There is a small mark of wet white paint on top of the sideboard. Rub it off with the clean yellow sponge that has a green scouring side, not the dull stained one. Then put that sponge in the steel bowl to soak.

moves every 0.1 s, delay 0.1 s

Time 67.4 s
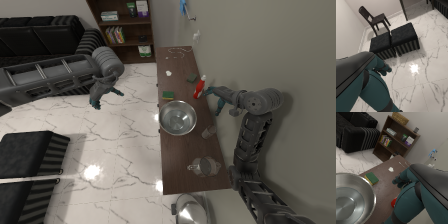C563 R555619320486599505464490593096t515488623i521606624m504606625r487607622e583642239 L432614325505599514593490535096t515512623i521394624m504394625r487393622e397543261

hold
R499498502 L502502498499499499500
R499496506 L506504493498497499500
R497491513 L514510485496493497500
R495486519 L522516477494488495500
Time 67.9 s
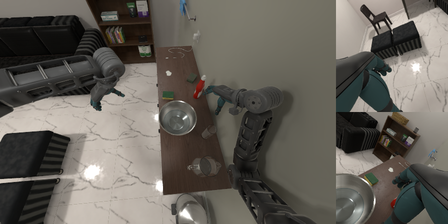C563 R554618323486599505464490593096t515488623i521606624m504606625r487607622e583641242 L435615322506599512591489540096t515512623i521394624m504394625r487393622e397544262

R493481525 L528521469491483492500
R493478530 L532523465488480491500t500499500i500501500m500501500r500501500
R492475534 L533524464487478489500t500497501i500502501r500502500
R491474536 L532524465487477489500t500491503i500505502m500503501
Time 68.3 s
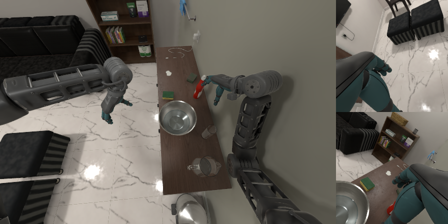C563 R552609334487599505464490593096t515488623i521606624m504606625r487607622e581633255 L447624309516599501576487564096t515511623i521396625m504394625r487394622e398551265

R490474536e498472534 L530523465487477489500t500493502m500503500
R491475535 L529523465487477489500t500499500i500501500m500501499r500501500
R493476531 L530523466487477489500t499500500m500499500r500503500e492521498
R493479527 L530524466487477489500t500494501i500501500m500501500r500504500e489520495
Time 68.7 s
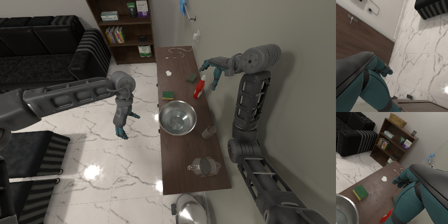C563 R548599348487599505464491593096t515488623i521606624m504606625r487607622e580622268 L460633295532595492550490586092t515506625i521402626m504396625r488396622e395559265

R494484521 L530525464487477488500t500499500i500496499e489521494
R496490515 L532526462487477488500t500491501i500499500m500505500r500503500e486525491
R497495508 L532525463488478489500t500503499i500497499m500504500
L530523465489481491500t500502499i500500499m500504500r500503500
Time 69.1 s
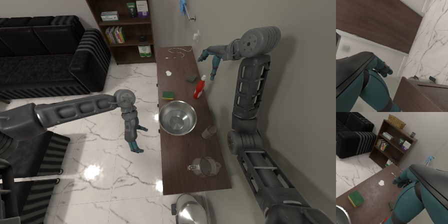C563 R546594355487599505464490593096t515488623i521606624m504606625r487607622e578616273 L475644278550586489517503598084t515501625i521402627m504401625r488401622e391568262

R500499501 L524519472492486493500i500499499
L517513480495491495500r500501500
L509507490497495497500i500496498
hold
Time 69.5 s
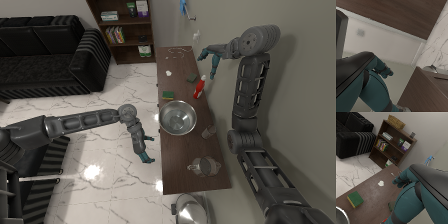C563 R546594355487599505464490593096t515488623i521606624m504606625r487607622e578616273 L481649271556582489506509599084t515503625i521405627m504402625r488402622e389575260

Lt500496500i500494498m500501500
L500500500t500489501i500498499m500503500
Lt500502500i500496498m499500500
Lm500499500
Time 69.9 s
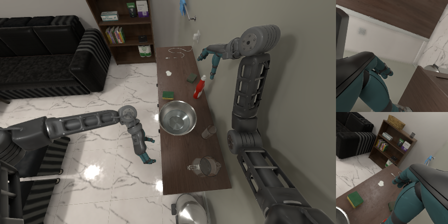C563 R546594355487599505464490593096t515488623i521606624m504606625r487607622e578616273 L481649271556582489506509599080t515500625i520406627m504404625r488402622e389575260

B505500500
B512500500
Li501496498 B521500500
Li501493498 B530500500
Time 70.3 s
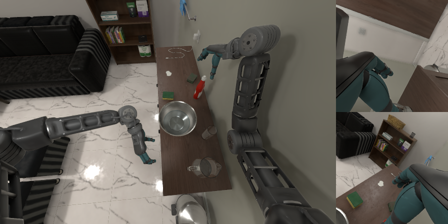C563 R546594355487599506464490593096t515488623i521606624m504606625r487607622e578616272 L481649271556582489506509599085t515504625i521405627m504403625r488402622e389575259

Lt500491501i500497499m500503500 B538500500
Lt501482501i500502500m500506500 B546500500
Lt501476501i500507501m500507500 B553500500
Lt500508499i500494498m500497500 B559500500
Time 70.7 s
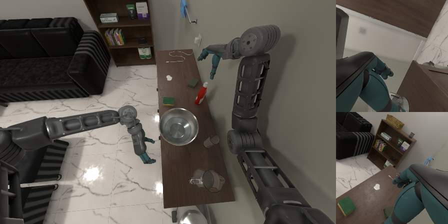C563 R546594355487599505464490593096t515488623i521606624m504606625r487607622e578616273 L481649271556582489506509599063t516487626i521411628m504408625r488402622e389575260

B564500500
B568500500
B572500500
B575500500
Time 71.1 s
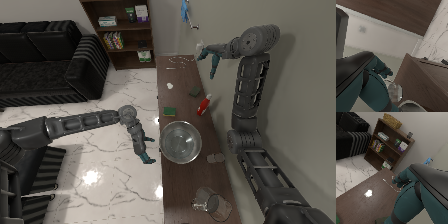C563 R546594355487599505464490593096t515488623i521606624m504606625r487607622e578616270 L481649271556582489506509599084t515503625i520405627m504403625r488402622e389575256

B577500500
Lt500496500i500494498m500501500 B578500501
Lt500487501i500499500m500504500 B577500501
Lt500480501i500504501m500506500 B576500500
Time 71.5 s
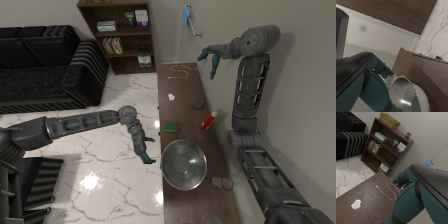C563 R546594355487599506464490593096t515488623i521606624m504606625r487607622e578616269 L481649271556582489506509599074t515495625i520405627m504406625r488402622e389575256

Lt500506499i501498498m500498500 B574500500
Li501497498 B570500500
Li500496498 B566500500
Li500496498 B561500500
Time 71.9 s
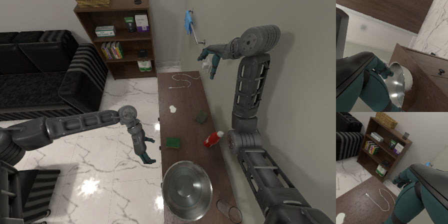C563 R546594355487599506464490593096t515488623i521606624m504606625r487607622e578616273 L481649271556582489506509599082t515502624i521407628m504403625r488402622e389575260

Li500496498 B555500500
Li500496498 B548500500
Li500496498 B540500500
Li500496498 B533500500
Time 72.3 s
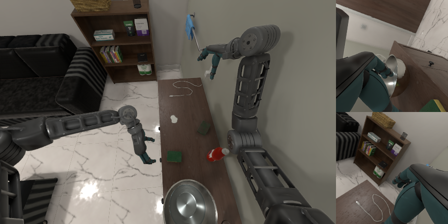C563 R546594355487599506464490593096t515488623i521606624m504606625r487607622e578616273 L481649271556582489506509599084t515504624i520407628m504403625r488402622e389575260

Li501496498 B525500500
Li501496498 B516500500
Li500496498
Li500496498
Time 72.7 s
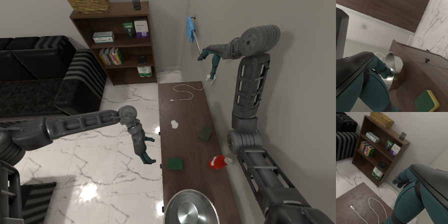C563 R546594355487599506464490593096t515488623i521606624m504606625r487607622e578616273 L481649271556582489506509599084t515504624i521407628m504403625r488402622e389575260

Li500495498
Li500495498
Li500495498
Li500496498
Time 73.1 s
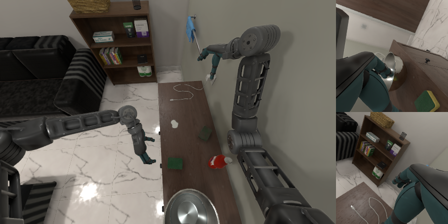C563 R546594355487599506464490593096t515488623i521606624m504606625r487607622e578616273 L481649271556582489506509599084t515504624i520407628m504403625r488402622e389575260

Li500496498
Li501496498
Li501496498
Li500496498
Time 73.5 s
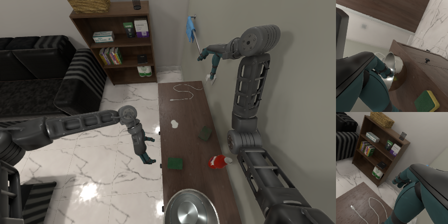C563 R546594355487599506464490593096t515488623i521606624m504606625r487607622e578616273 L481649271556582489506509599084t515504624i521407628m504403625r488402622e389575260

Li500496498
L502501499i500496498
L506504498i500495498
L513509496i500495498
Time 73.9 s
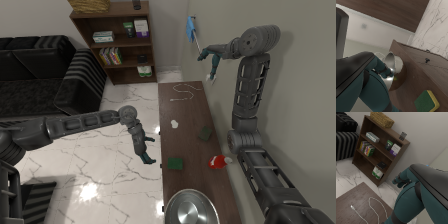C563 R546594355487599505464490593096t515488623i521606624m504606625r487607622e578616273 L482650270556582489506509599084t515504624i521407628m504403625r488402622e389575261

L522516494i500495498
L530524491i501496498
L538530489i501496498
L542535487i500496498
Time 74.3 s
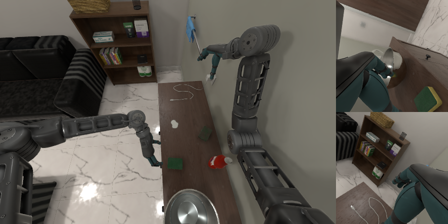C563 R546594355487599505464490593096t515488623i521606624m504606625r487607622e578616273 L493658267556582489506509599084t515504624i521407628m504403625r488402622e398581266

L542539488i500496498
L536540490i500496498
L528538492i500496498
L519531495i500496498
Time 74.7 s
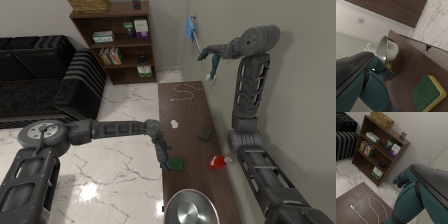C563 R546594355487599505464490593096t515488623i521606624m504606625r487607622e578616273 L508676263556582489507509599084t515504624i521407628m504403625r488402622e411592271

L511522497i500495498
L506513500i500495498
Li501495498
L500501500i501496498
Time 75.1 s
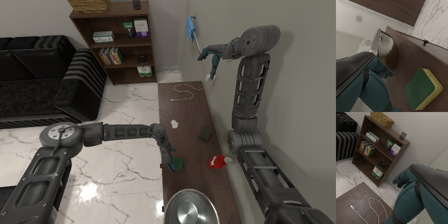C563 R546594355487599505464490593096t515488623i521606624m504606625r487607622e578616273 L511680262556582489506509599084t515504624i521407628m504403625r488402622e415596271

Li500496498
Li500496498
L500501500i500496498
L499505498i500496498
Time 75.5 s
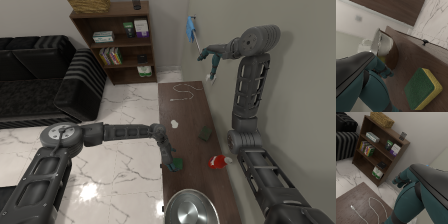C563 R546594355487599505464490593096t515488623i521606624m504606625r487607622e578616273 L511680262556582489506509599084t515504624i521407628m504403625r488402622e415596271

L498512495i500496498
L498522492i500496498
L499531490t500497500i501493498m500503500r500503500
L502535490500501500500e512518496
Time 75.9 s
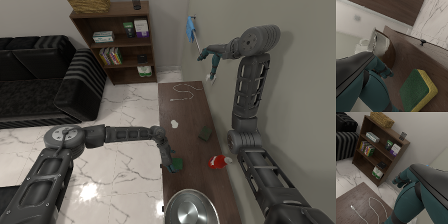C563 R546594355487599505464490593096t515488623i521606624m504606625r487607622e578616273 L510688260556582489506509599083t515503624i521407628m504403625r488403621e416601269

L505534493t500493500i500499498m500507500r500507500e516518497
L506526497t500487500i500502498m500512500r500512500
L505518499t500487500i500505498m500512500r500512500
L502509499t500488500i500507499m500512500r500512500
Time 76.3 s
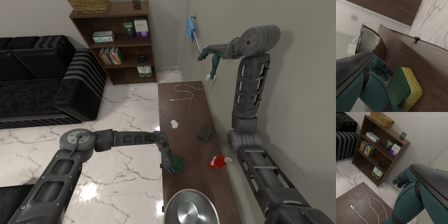C563 R546594355487599505464490593096t515488623i521606624m504606625r487607622e578616273 L512699257556582488508509599064t515491624i521408626m504415625r488415621e422607268

Lt500491500i500511500m500505500r500505500
Lt500497500i500512500m500505500r500505500
Lt500497500i500511500m500505500r500503500
Li500505500m500505500r500503500
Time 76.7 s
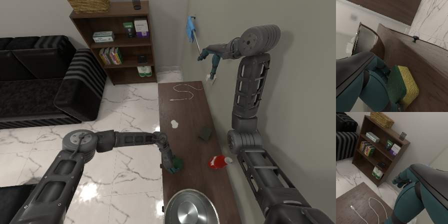C563 R546594355487599505464490593096t515488623i521606624m504606625r487607622e578616273 L512700257556582489508509599052t514488624i521421626m504421626r488423622e422607268

Lt501496500i500505500
L501499501t501495500
L501493502
L501485506500498500500t501495500
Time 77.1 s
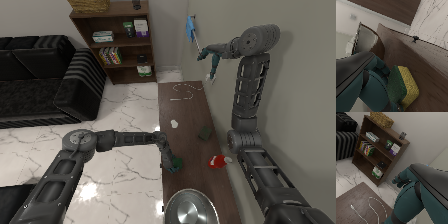C563 R546594355487599505464490593096t515488623i521606624m504606625r487607622e578616273 L512699257556582489508509599051t514488624i521422626m504423626r488424622e422607268

L501475516500495500500t501498500i500502500m500501500r500504500
L501472526500492500500t501493499i500504499m500502499r500505500
L501479536499486500500t501489499i500507499m500504499
L502490540499482500500t501486499i500508499
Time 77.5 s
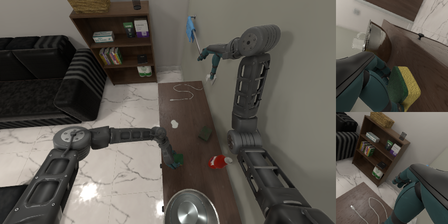C563 R546594355487599506464490593096t515488623i521606624m504606625r487607622e578616273 L513689269557582497493509599046t516485624i521423625m504424625r488429622e418602269

L502496541499480499500i500508499m500504500r500501500
L502497539500480499500t500489499i500508499m500504500r500502500
L502498537500479499500m500504500r500503500
L502499535499479500500t500494499r500503500
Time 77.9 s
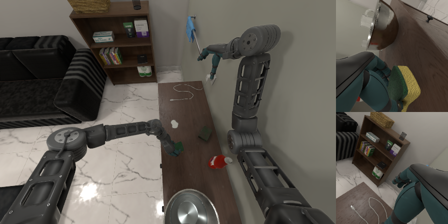C563 R546594355487599506464490593096t515488623i521606624m504606625r487607622e578616273 L514688283557582510469510595040t516481624i521426625m504427625r488431622e415602268

L502500535499479500500t500496499i499505499r500503500
L502500536500480500500t500497500
L503500536500480500500t500497500i500504500
L503501536500480500500i500503500
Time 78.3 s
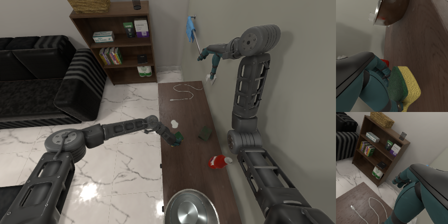C563 R546594355487599506464490593096t515488623i521606624m504606625r487607622e578616273 L514688300551582527441510580042t515484625i521426626m504427625r488433622e414603267

L503502538500479499500t500496500
L503503541500479499500
L503505544499480500500
L504509544499483500500i500503500
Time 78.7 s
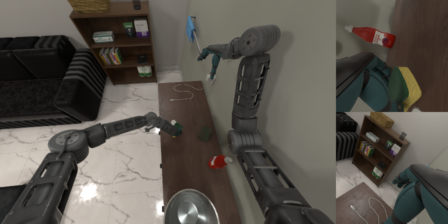C563 R546594355487599505464490593096t515488623i521606624m504606625r487607622e578616273 L515690317542582539421511561044t515485625i521426626m504427625r488434622e417605268

L503519537500490500500t500495500
L501528525
L501526512501499500500t500495499m500501500
L501518504
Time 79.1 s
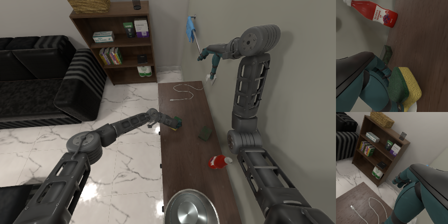C563 R546594355487599505464490593096t515488623i521606624m504606625r487607622e578616273 L516698326540582541418512556044t515486625i521425626m504427625r488434622e428612267

hold
L499504500
L499502500
Lt501496500
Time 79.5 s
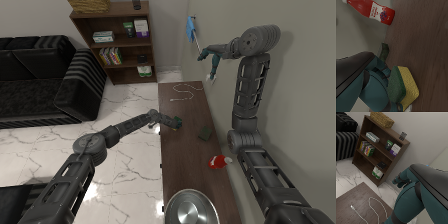C563 R546594355487599506464490593096t515488623i521606624m504606625r487607622e578616273 L516700326539582542418511556045t514485624i521425626m504426626r488434622e429613266

hold
hold
hold
L499502498
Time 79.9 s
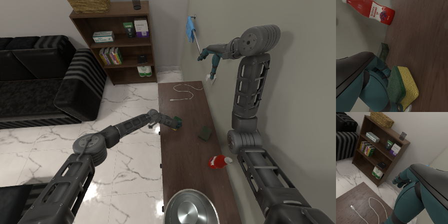C563 R546594355487599505464490593096t515488623i521606624m504606625r487607622e578616273 L516700326539582542418511556045t514486624i521425626m504426626r488434622e429613266

L499502497
L496502497
L494502499
L492502502
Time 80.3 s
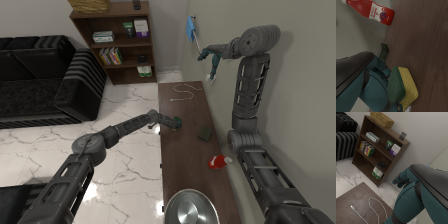C563 R546594355487599506464490593096t515488623i521606624m504606625r487607622e578616273 L515700325539582542418511556045t513486624i521425626m504426626r488434622e428613266

L493502505
L496502507
L500503508
L505503506
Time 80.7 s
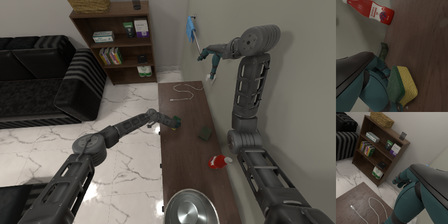C563 R546594355487599505464490593096t515488623i521606624m504606625r487607622e578616273 L515700328540582542418511556045t514485624i521425626m504426626r488434622e430614266

L508502502
L508502496
L507502491
L502502487
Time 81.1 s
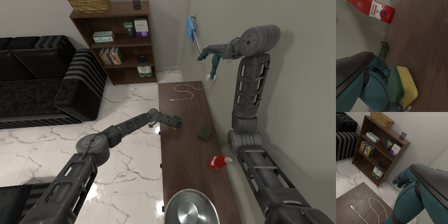C563 R546594355487599506464490593096t515488623i521606624m504606625r487607622e578616273 L517701327539582542417511555046t513488624i521426626m504426626r488434622e431614266

L497501484
L490502486
L485502491
L483502500
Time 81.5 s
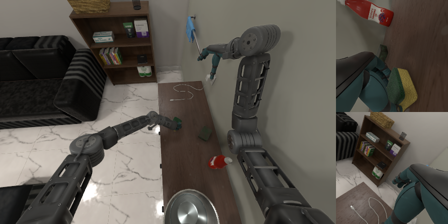C563 R546594355487599506464490593096t515488623i521606624m504606625r487607622e578616273 L514700323539582542418511556046t512487624i521426626m504426626r488434622e425613265

L485502509
L493502516
L501502520
L511501518
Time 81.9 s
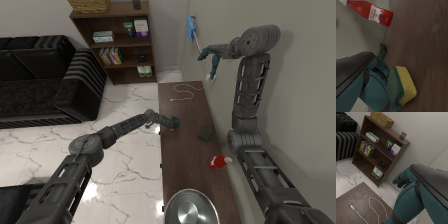C563 R546594355487599505464490593096t515488623i521606624m504606625r487607622e578616273 L512701329540582542418511556045t514485624i521425626m504425626r488434621e428614266

L518501513
L521500502
L520500492
L511500481
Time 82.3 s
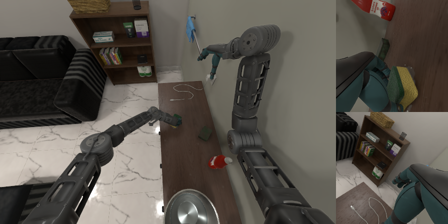C563 R546594355487599506464490593096t515488623i521606624m504606625r487607622e578616273 L518700330539582542417511555046t513487624i521426626m504426626r488434621e435614266

L501500475
L488501476
L481501482
L479501493
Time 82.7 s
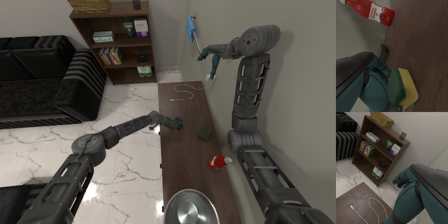C563 R546594355487599506464490593096t515488623i521606624m504606625r487607622e578616273 L515700322539582542417511555046t512487624i521425626m504426626r488434621e425613265

L481500503
L488500512
L495500518
L505500519
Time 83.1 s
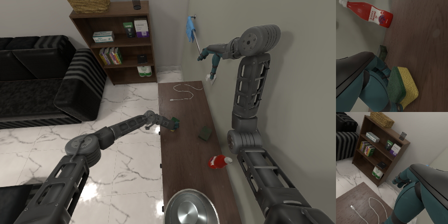C563 R546594355487599505464490593096t515488623i521606624m504606625r487607622e578616273 L511700327539582542418511556045t514486625i521425626m504426626r488434621e425613265

L512500516
L515500507
L515500499
L511500492
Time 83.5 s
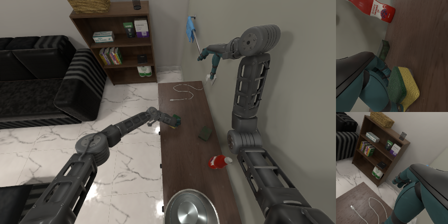C563 R546594355487599506464490593096t515488623i521606624m504606625r487607622e578616273 L516700329539582542417511555046t514487625i521425626m504426626r488434621e432613266

L507500487
L499500485
L493497487e482493500
L492483491
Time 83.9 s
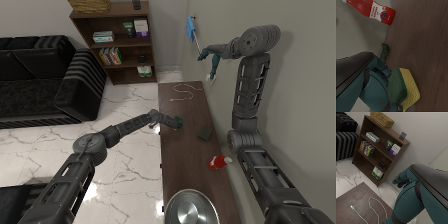C563 R546594355487599505464490593096t515488623i521606624m504606625r487607622e578616273 L516699324539582542418511556046t514487625i521425626m504426626r488434621e427612266

L494466494
L493454495
L490452492
L487456489
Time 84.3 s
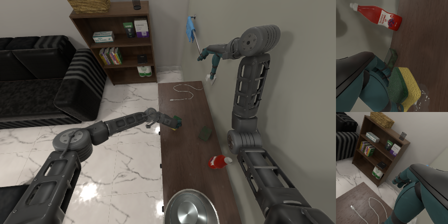C563 R546594355487599506464490593096t515488623i521606624m504606625r487607622e578616273 L513681321539582542417511555046t514487625i521425626m504427626r488434621e416601269

L487463488
L491478493
L497491497
hold
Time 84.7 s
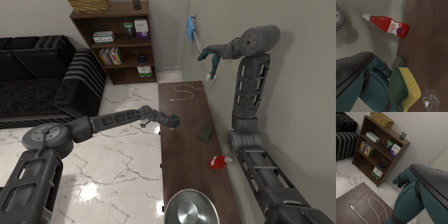C563 R546594355487599505464490593096t515488623i521606624m504606625r487607622e578616273 L510674319539582542417511555046t514487625i521425626m504427626r488434621e408593269

hold
hold
L502506503
L506514505501501501500
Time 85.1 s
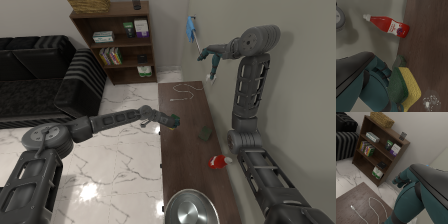C563 R546594355487599505464490593096t515488623i521606624m504606625r487607622e578616273 L510675320539582542417511555046t514487625i521425626m504427626r488434621e409593269

L512528509503500502500
L517539512504500502500
L516547512504499502500
L513547510503500501500
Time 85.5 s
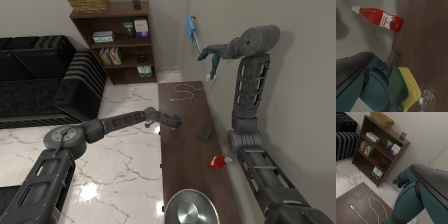C563 R546594355487599505464490593096t515488623i521606624m504606625r487607622e578616273 L516690324537581546417506556046t514487625i521425626m504427626r488434621e419603269

L507540506502500501500
L503529502
L500515497
L498505494
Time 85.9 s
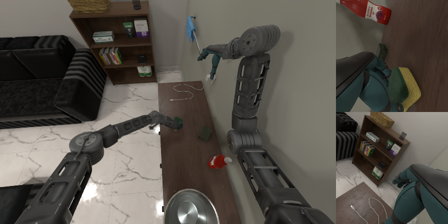C563 R546594355487599505464490593096t515488623i521606624m504606625r487607622e578616273 L517700325537580547418505556046t514487625i521425626m504427626r488434621e427612267

L493502494
L491501497
L493501504
L497500510
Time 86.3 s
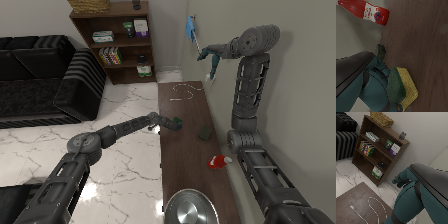C563 R546594355487599505464490593096t515488623i521606624m504606625r487607622e578616273 L515700324537580547418505556046t513486625i521425626m504426626r488434621e425612266

L504500514
L509500515
L514500509
L514500501
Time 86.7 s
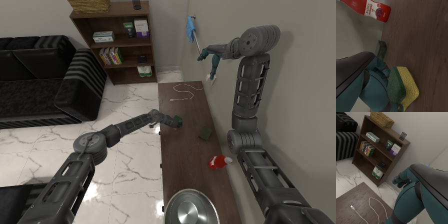C563 R546594355487599506464490593096t515488623i521606624m504606625r487607622e578616273 L518700329537580547418505556046t514486625i521425626m504426626r488434621e432612267

L509500491
L502499484
L493499480
L486500482
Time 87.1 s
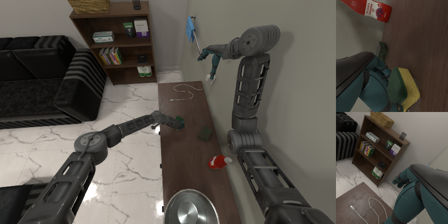C563 R546594355487599506464490593096t515488623i521606624m504606625r487607622e578616273 L520699324537580547417505556046t514487625i521426626m504426626r488434621e428611267

L483500490
L485500498
L491500508
L497500515
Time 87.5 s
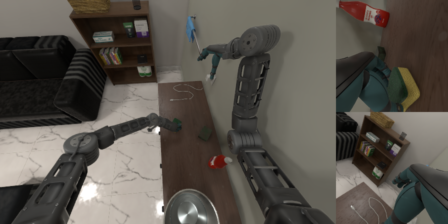C563 R546594355487599505464490593096t515488623i521606624m504606625r487607622e578616273 L514699323537580547418505556046t514487625i521425626m504426626r488434621e423611266

L506500520
L512499519
L516500510
L515500501
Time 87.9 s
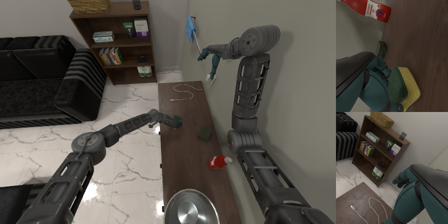C563 R546594355487599506464490593096t515488623i521606624m504606625r487607622e578616273 L518699329537580547417505556046t514487625i521425626m504426626r488434621e431612267

L509500492
L503499486
L496499485
L492497487
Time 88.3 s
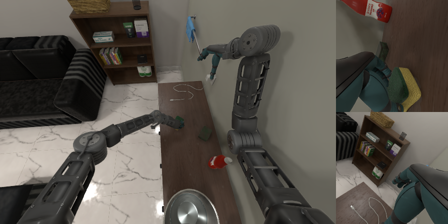C563 R546594355487599505464490593096t515488623i521606624m504606625r487607622e578616273 L519699325537580547417505556046t514487625i521425626m504427626r488434621e428611267

L492483492
L493467495
L490455496
L486453494
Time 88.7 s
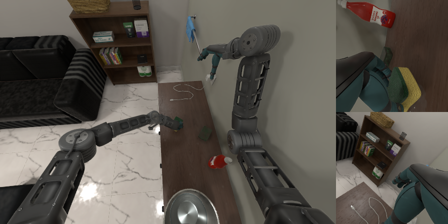C563 R546594355487599506464490593096t515488623i521606624m504606625r487607622e578616273 L516688322537580547417505556046t514487625i521425626m504427626r488434621e419603269

L482457491
L483464491
L488479494
L496491498
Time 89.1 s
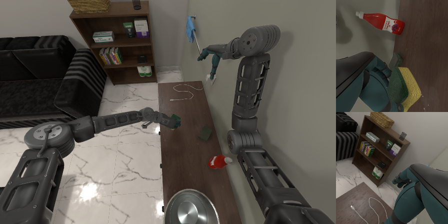C563 R546594355487599506464490593096t515488623i521606624m504606625r487607622e578616273 L510674319537580547417505556045t514487625i521425626m504427626r488434621e408591270

hold
hold
hold
hold
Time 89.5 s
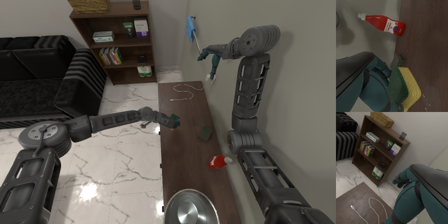C563 R546594355487599505464490593096t515488623i521606624m504606625r487607622e578616273 L510673319537580547417505556045t514487625i521425626m504427626r488434621e408591270

L503504503
L506509506
L511517511501500500500
L516525516502500499500
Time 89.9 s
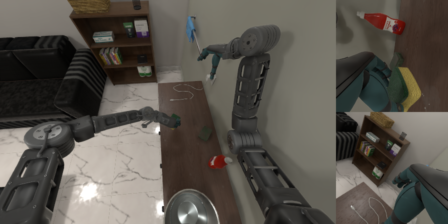C563 R546594355487599506464490593096t515488623i521606624m504606625r487607622e578616273 L513678322537580547417505556045t514487625i521425626m504427626r488434621e412594270

L521533521502500499500
L523536523502499499500
L519537519
L512537513
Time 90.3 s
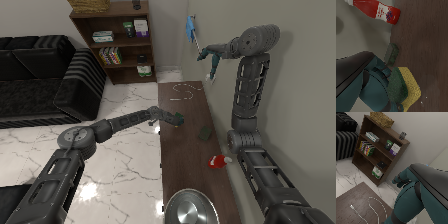C563 R546594355487599506464490593096t515488623i521606624m504606625r487607622e578616273 L521692330538579549417505556045t514487625i521425626m504427626r488434621e427607269

L505531506501500500500
L502523502
L500512498
L498504495
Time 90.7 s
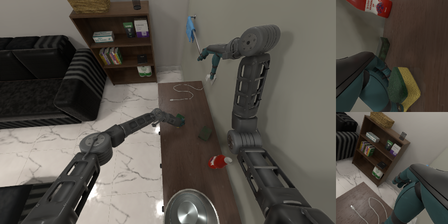C563 R546594355487599505464490593096t515488623i521606624m504606625r487607622e578616273 L522700331538578549417505556046t514487625i521425626m504427626r488434621e435614267

L494501495
L492501498
L493500504
L496500509
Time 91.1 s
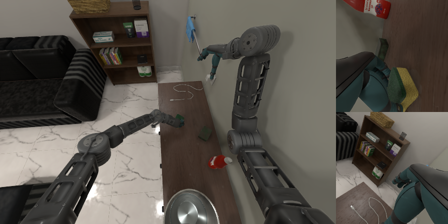C563 R546594355487599505464490593096t515488623i521606624m504606625r487607622e578616273 L520700330538578549417505556046t513486625i521425626m504426626r488434621e433614266

L502500512
L507500511
L512500505
L513499499
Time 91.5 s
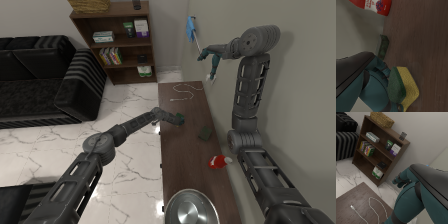C563 R546594355487599506464490593096t515488623i521606624m504606625r487607622e578616273 L523700334538578549417504556046t514487625i521425626m504426626r488434621e439614267

L509500491
L504499486
L495500486
L490499489
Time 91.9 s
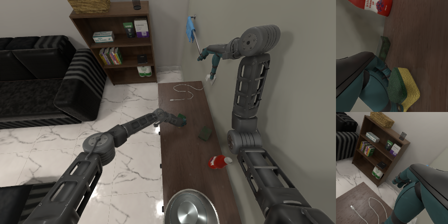C563 R546594355487599505464490593096t515488623i521606624m504606625r487607622e578616273 L524699329538578550417504556046t514487625i521425626m504426626r488434621e435613267

L487499495
L488499501
L491500508
L496500512
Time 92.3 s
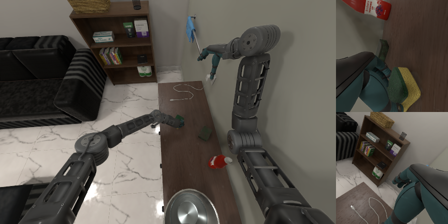C563 R546594355487599505464490593096t515488623i521606624m504606625r487607622e578616273 L519699329538578549417504556046t514487625i521425626m504426626r488434621e431613267

L502500513
L507496511
L505481504
L501463496
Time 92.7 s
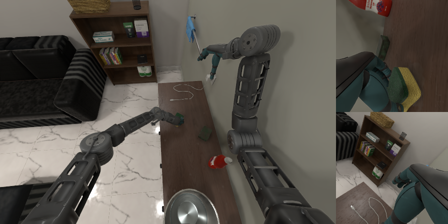C563 R546594355487599505464490593096t515488623i521606624m504606625r487607622e578616273 L521696333538578549417505556046t514487625i521425626m504427626r488434621e434612268

L493452486
L491451477
L490456471
L490465471
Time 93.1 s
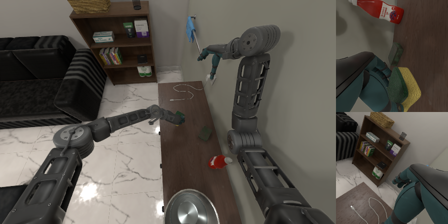C563 R546594355487599506464490593096t515488623i521606624m504606625r487607622e578616273 L517676324537578550417504556046t514487625i521425626m504427626r488434621e418597271

L493479481
L498492491
hold
hold
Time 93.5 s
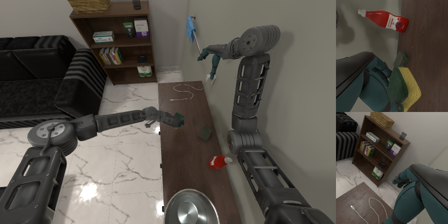C563 R546594355487599505464490593096t515488623i521606624m504606625r487607622e578616273 L516672321538578550417505556046t514487625i521425626m504427626r488434621e412592271

hold
hold
L501498495500501500500
L501496487500503500500
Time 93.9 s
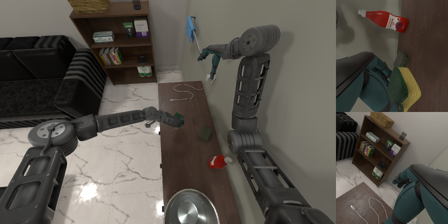C563 R546594355487599505464490593096t515488623i521606624m504606625r487607622e578616273 L516672320538578549417505556045t514487625i521425626m504427626r488434621e412591271

L502493473500506500500
L502491461500509500500
L504488450500512500500
L503487446500514501500
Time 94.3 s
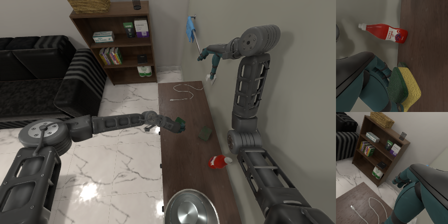C563 R546594355487599505464490593096t515488623i521606624m504606625r487607622e578616273 L517669306543578545424505565045t514487625i521425626m504427626r488434621e408587271

L504487444500516500500
L504488444500517500500
L504489443499517500500e497488501
L505489443499518500500
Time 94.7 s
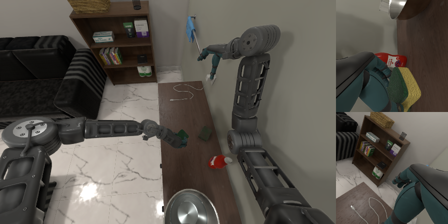C563 R546594355487599505464490593096t515488623i521606624m504606625r487607622e578616273 L519664283552578534440504580045t514487625i521425626m504427626r488434621e406582271

L505490444499518500500
L505491444500518500500
L504492444500518500500
L504493444500519500500
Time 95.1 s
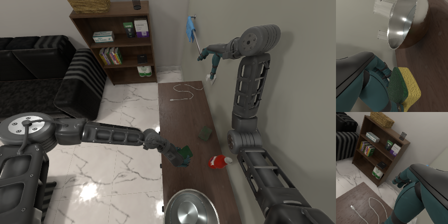C563 R546594355487599505464490593096t515488623i521606624m504606625r487607622e578616273 L521660260559578521462504592045t514487625i521425626m504427626r488434621e408578272

L505495443499519501500
L505497443499518501500
L505499443499518500500
L505500443500517500500
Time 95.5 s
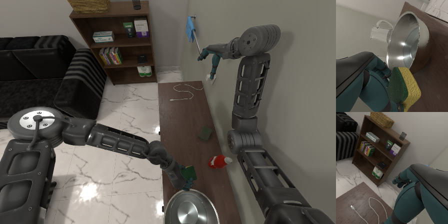C563 R546594355487599505464490593096t515488623i521606624m504606625r487607622e578616273 L523658237561579505486505599045t514487625i521425626m504427626r488434621e416577276

L505501443500517500500
L505503444500516500500e533513506
L505511445499516500500e527532501
L505519447499514500500e524546495
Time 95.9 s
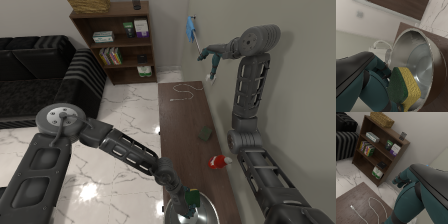C563 R546594355487599505464490593096t515488623i521606624m504606625r487607622e578616273 L525661211561579489512505599045t514487625i521425626m504427626r488434621e429582278

L505531456500512500500e518556488
L504541465500509500500e509563480
L503549475500505500500e498565472
L502550483e491561466
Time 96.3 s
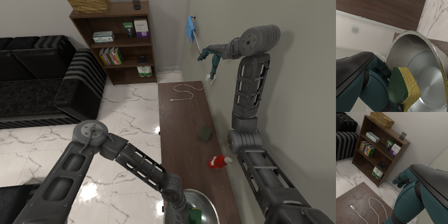C563 R546594355487599505464490593096t515488623i521606624m504606625r487607622e578616273 L527675198559579482522505597045t514487625i521425626m504427626r488434621e434606271

L500543490e488548468
L500533493i500503499e491535473
L501523496t500499500i500498500m500496500r500493501e494522480
L501517497t500508500i500488500m500486500r500485502e497515486
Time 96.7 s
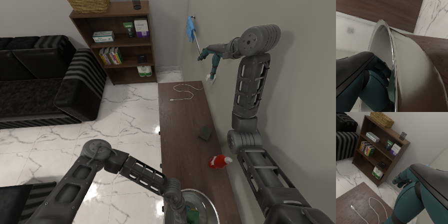C563 R546594355487599505464490593096t515488623i521606624m504606625r487607622e578616273 L527691194559579482522505597050t514488625i521422626m504424626r488429622e430622260

L500509498t501513500i500482500m500481500r500474500e498508492
Lt501512499i500485499m501484499
Lm500492499r500488498
Lt500503500r500496499
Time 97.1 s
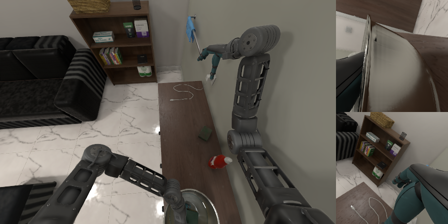C563 R546594355487599505464490593096t515488623i521606624m504606625r487607622e578616273 L527692194559579482522505597079t515500624i521406625m504406625r488407622e429624258

Li499500500
Li500501500
L500499500t500499500
L500493501e496503497
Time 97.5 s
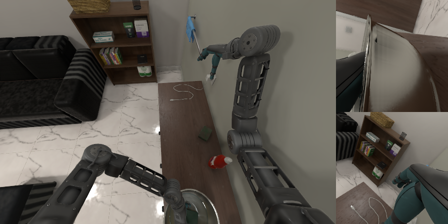C563 R546594355487599505464490593096t515488623i521606624m504606625r487607622e578616273 L527692194559579482522505597080t515501624i521406625m504406625r488406621e429624258

L499485501e491504495
L496471504e488496500
L493459508
L487453516
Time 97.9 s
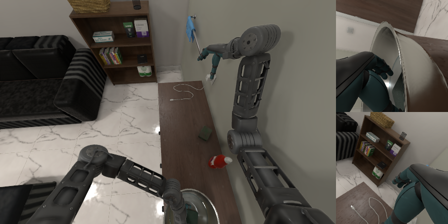C563 R546594355487599505464490593096t515488623i521606624m504606625r487607622e578616273 L525679196559579482522505597079t515500624i521406625m504406625r488406621e425622258

L481454521
L477458525
L477464525500501500500
L482474520
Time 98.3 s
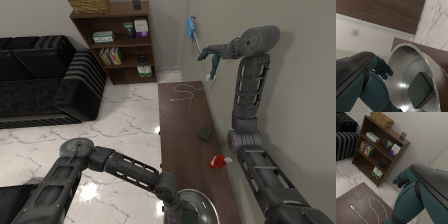C563 R546594355487599506464490593096t515488623i521606624m504606625r487607622e578616273 L516663206559579482522505597079t515500624i521406625m504406625r488406621e414611263

L489483513
L495492506
hold
hold
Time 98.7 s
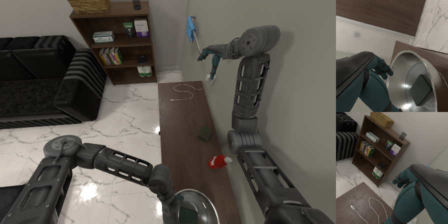C563 R546594355487599506464490593096t515488623i521606624m504606625r487607622e578616273 L514660208559579482523505597079t515500624i521406625m504406625r488406621e410608263

hold
hold
hold
hold
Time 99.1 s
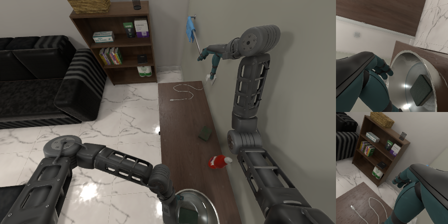C563 R546594355487599505464490593096t515488623i521606624m504606625r487607622e578616273 L514660208559579482523505597079t515500624i521406625m504406625r488406621e410608263

hold
hold
hold
hold
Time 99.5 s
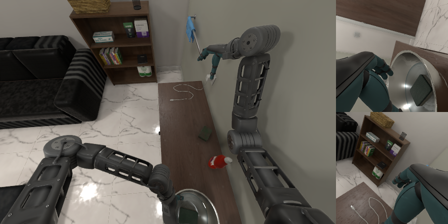C563 R546594355487599505464490593096t515488623i521606624m504606625r487607622e578616273 L514660208559579482523505597079t515500624i521406625m504406625r488406621e410608263

hold
hold
hold
hold
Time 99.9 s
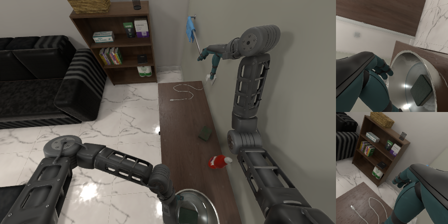C563 R546594355487599505464490593096t515488623i521606624m504606625r487607622e578616273 L514660208559579482523505597079t515500624i521406625m504406625r488406621e410608263

hold
hold
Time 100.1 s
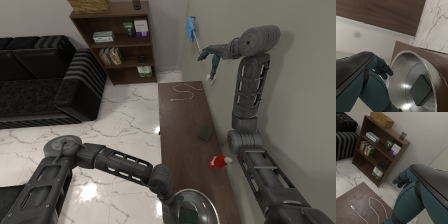C563 R546594355487599505464490593096t515488623i521606624m504606625r487607622e578616273 L514660208559579482523505597079t515500624i521406625m504406625r488406621e410608263

hold
hold
hold
hold
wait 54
done
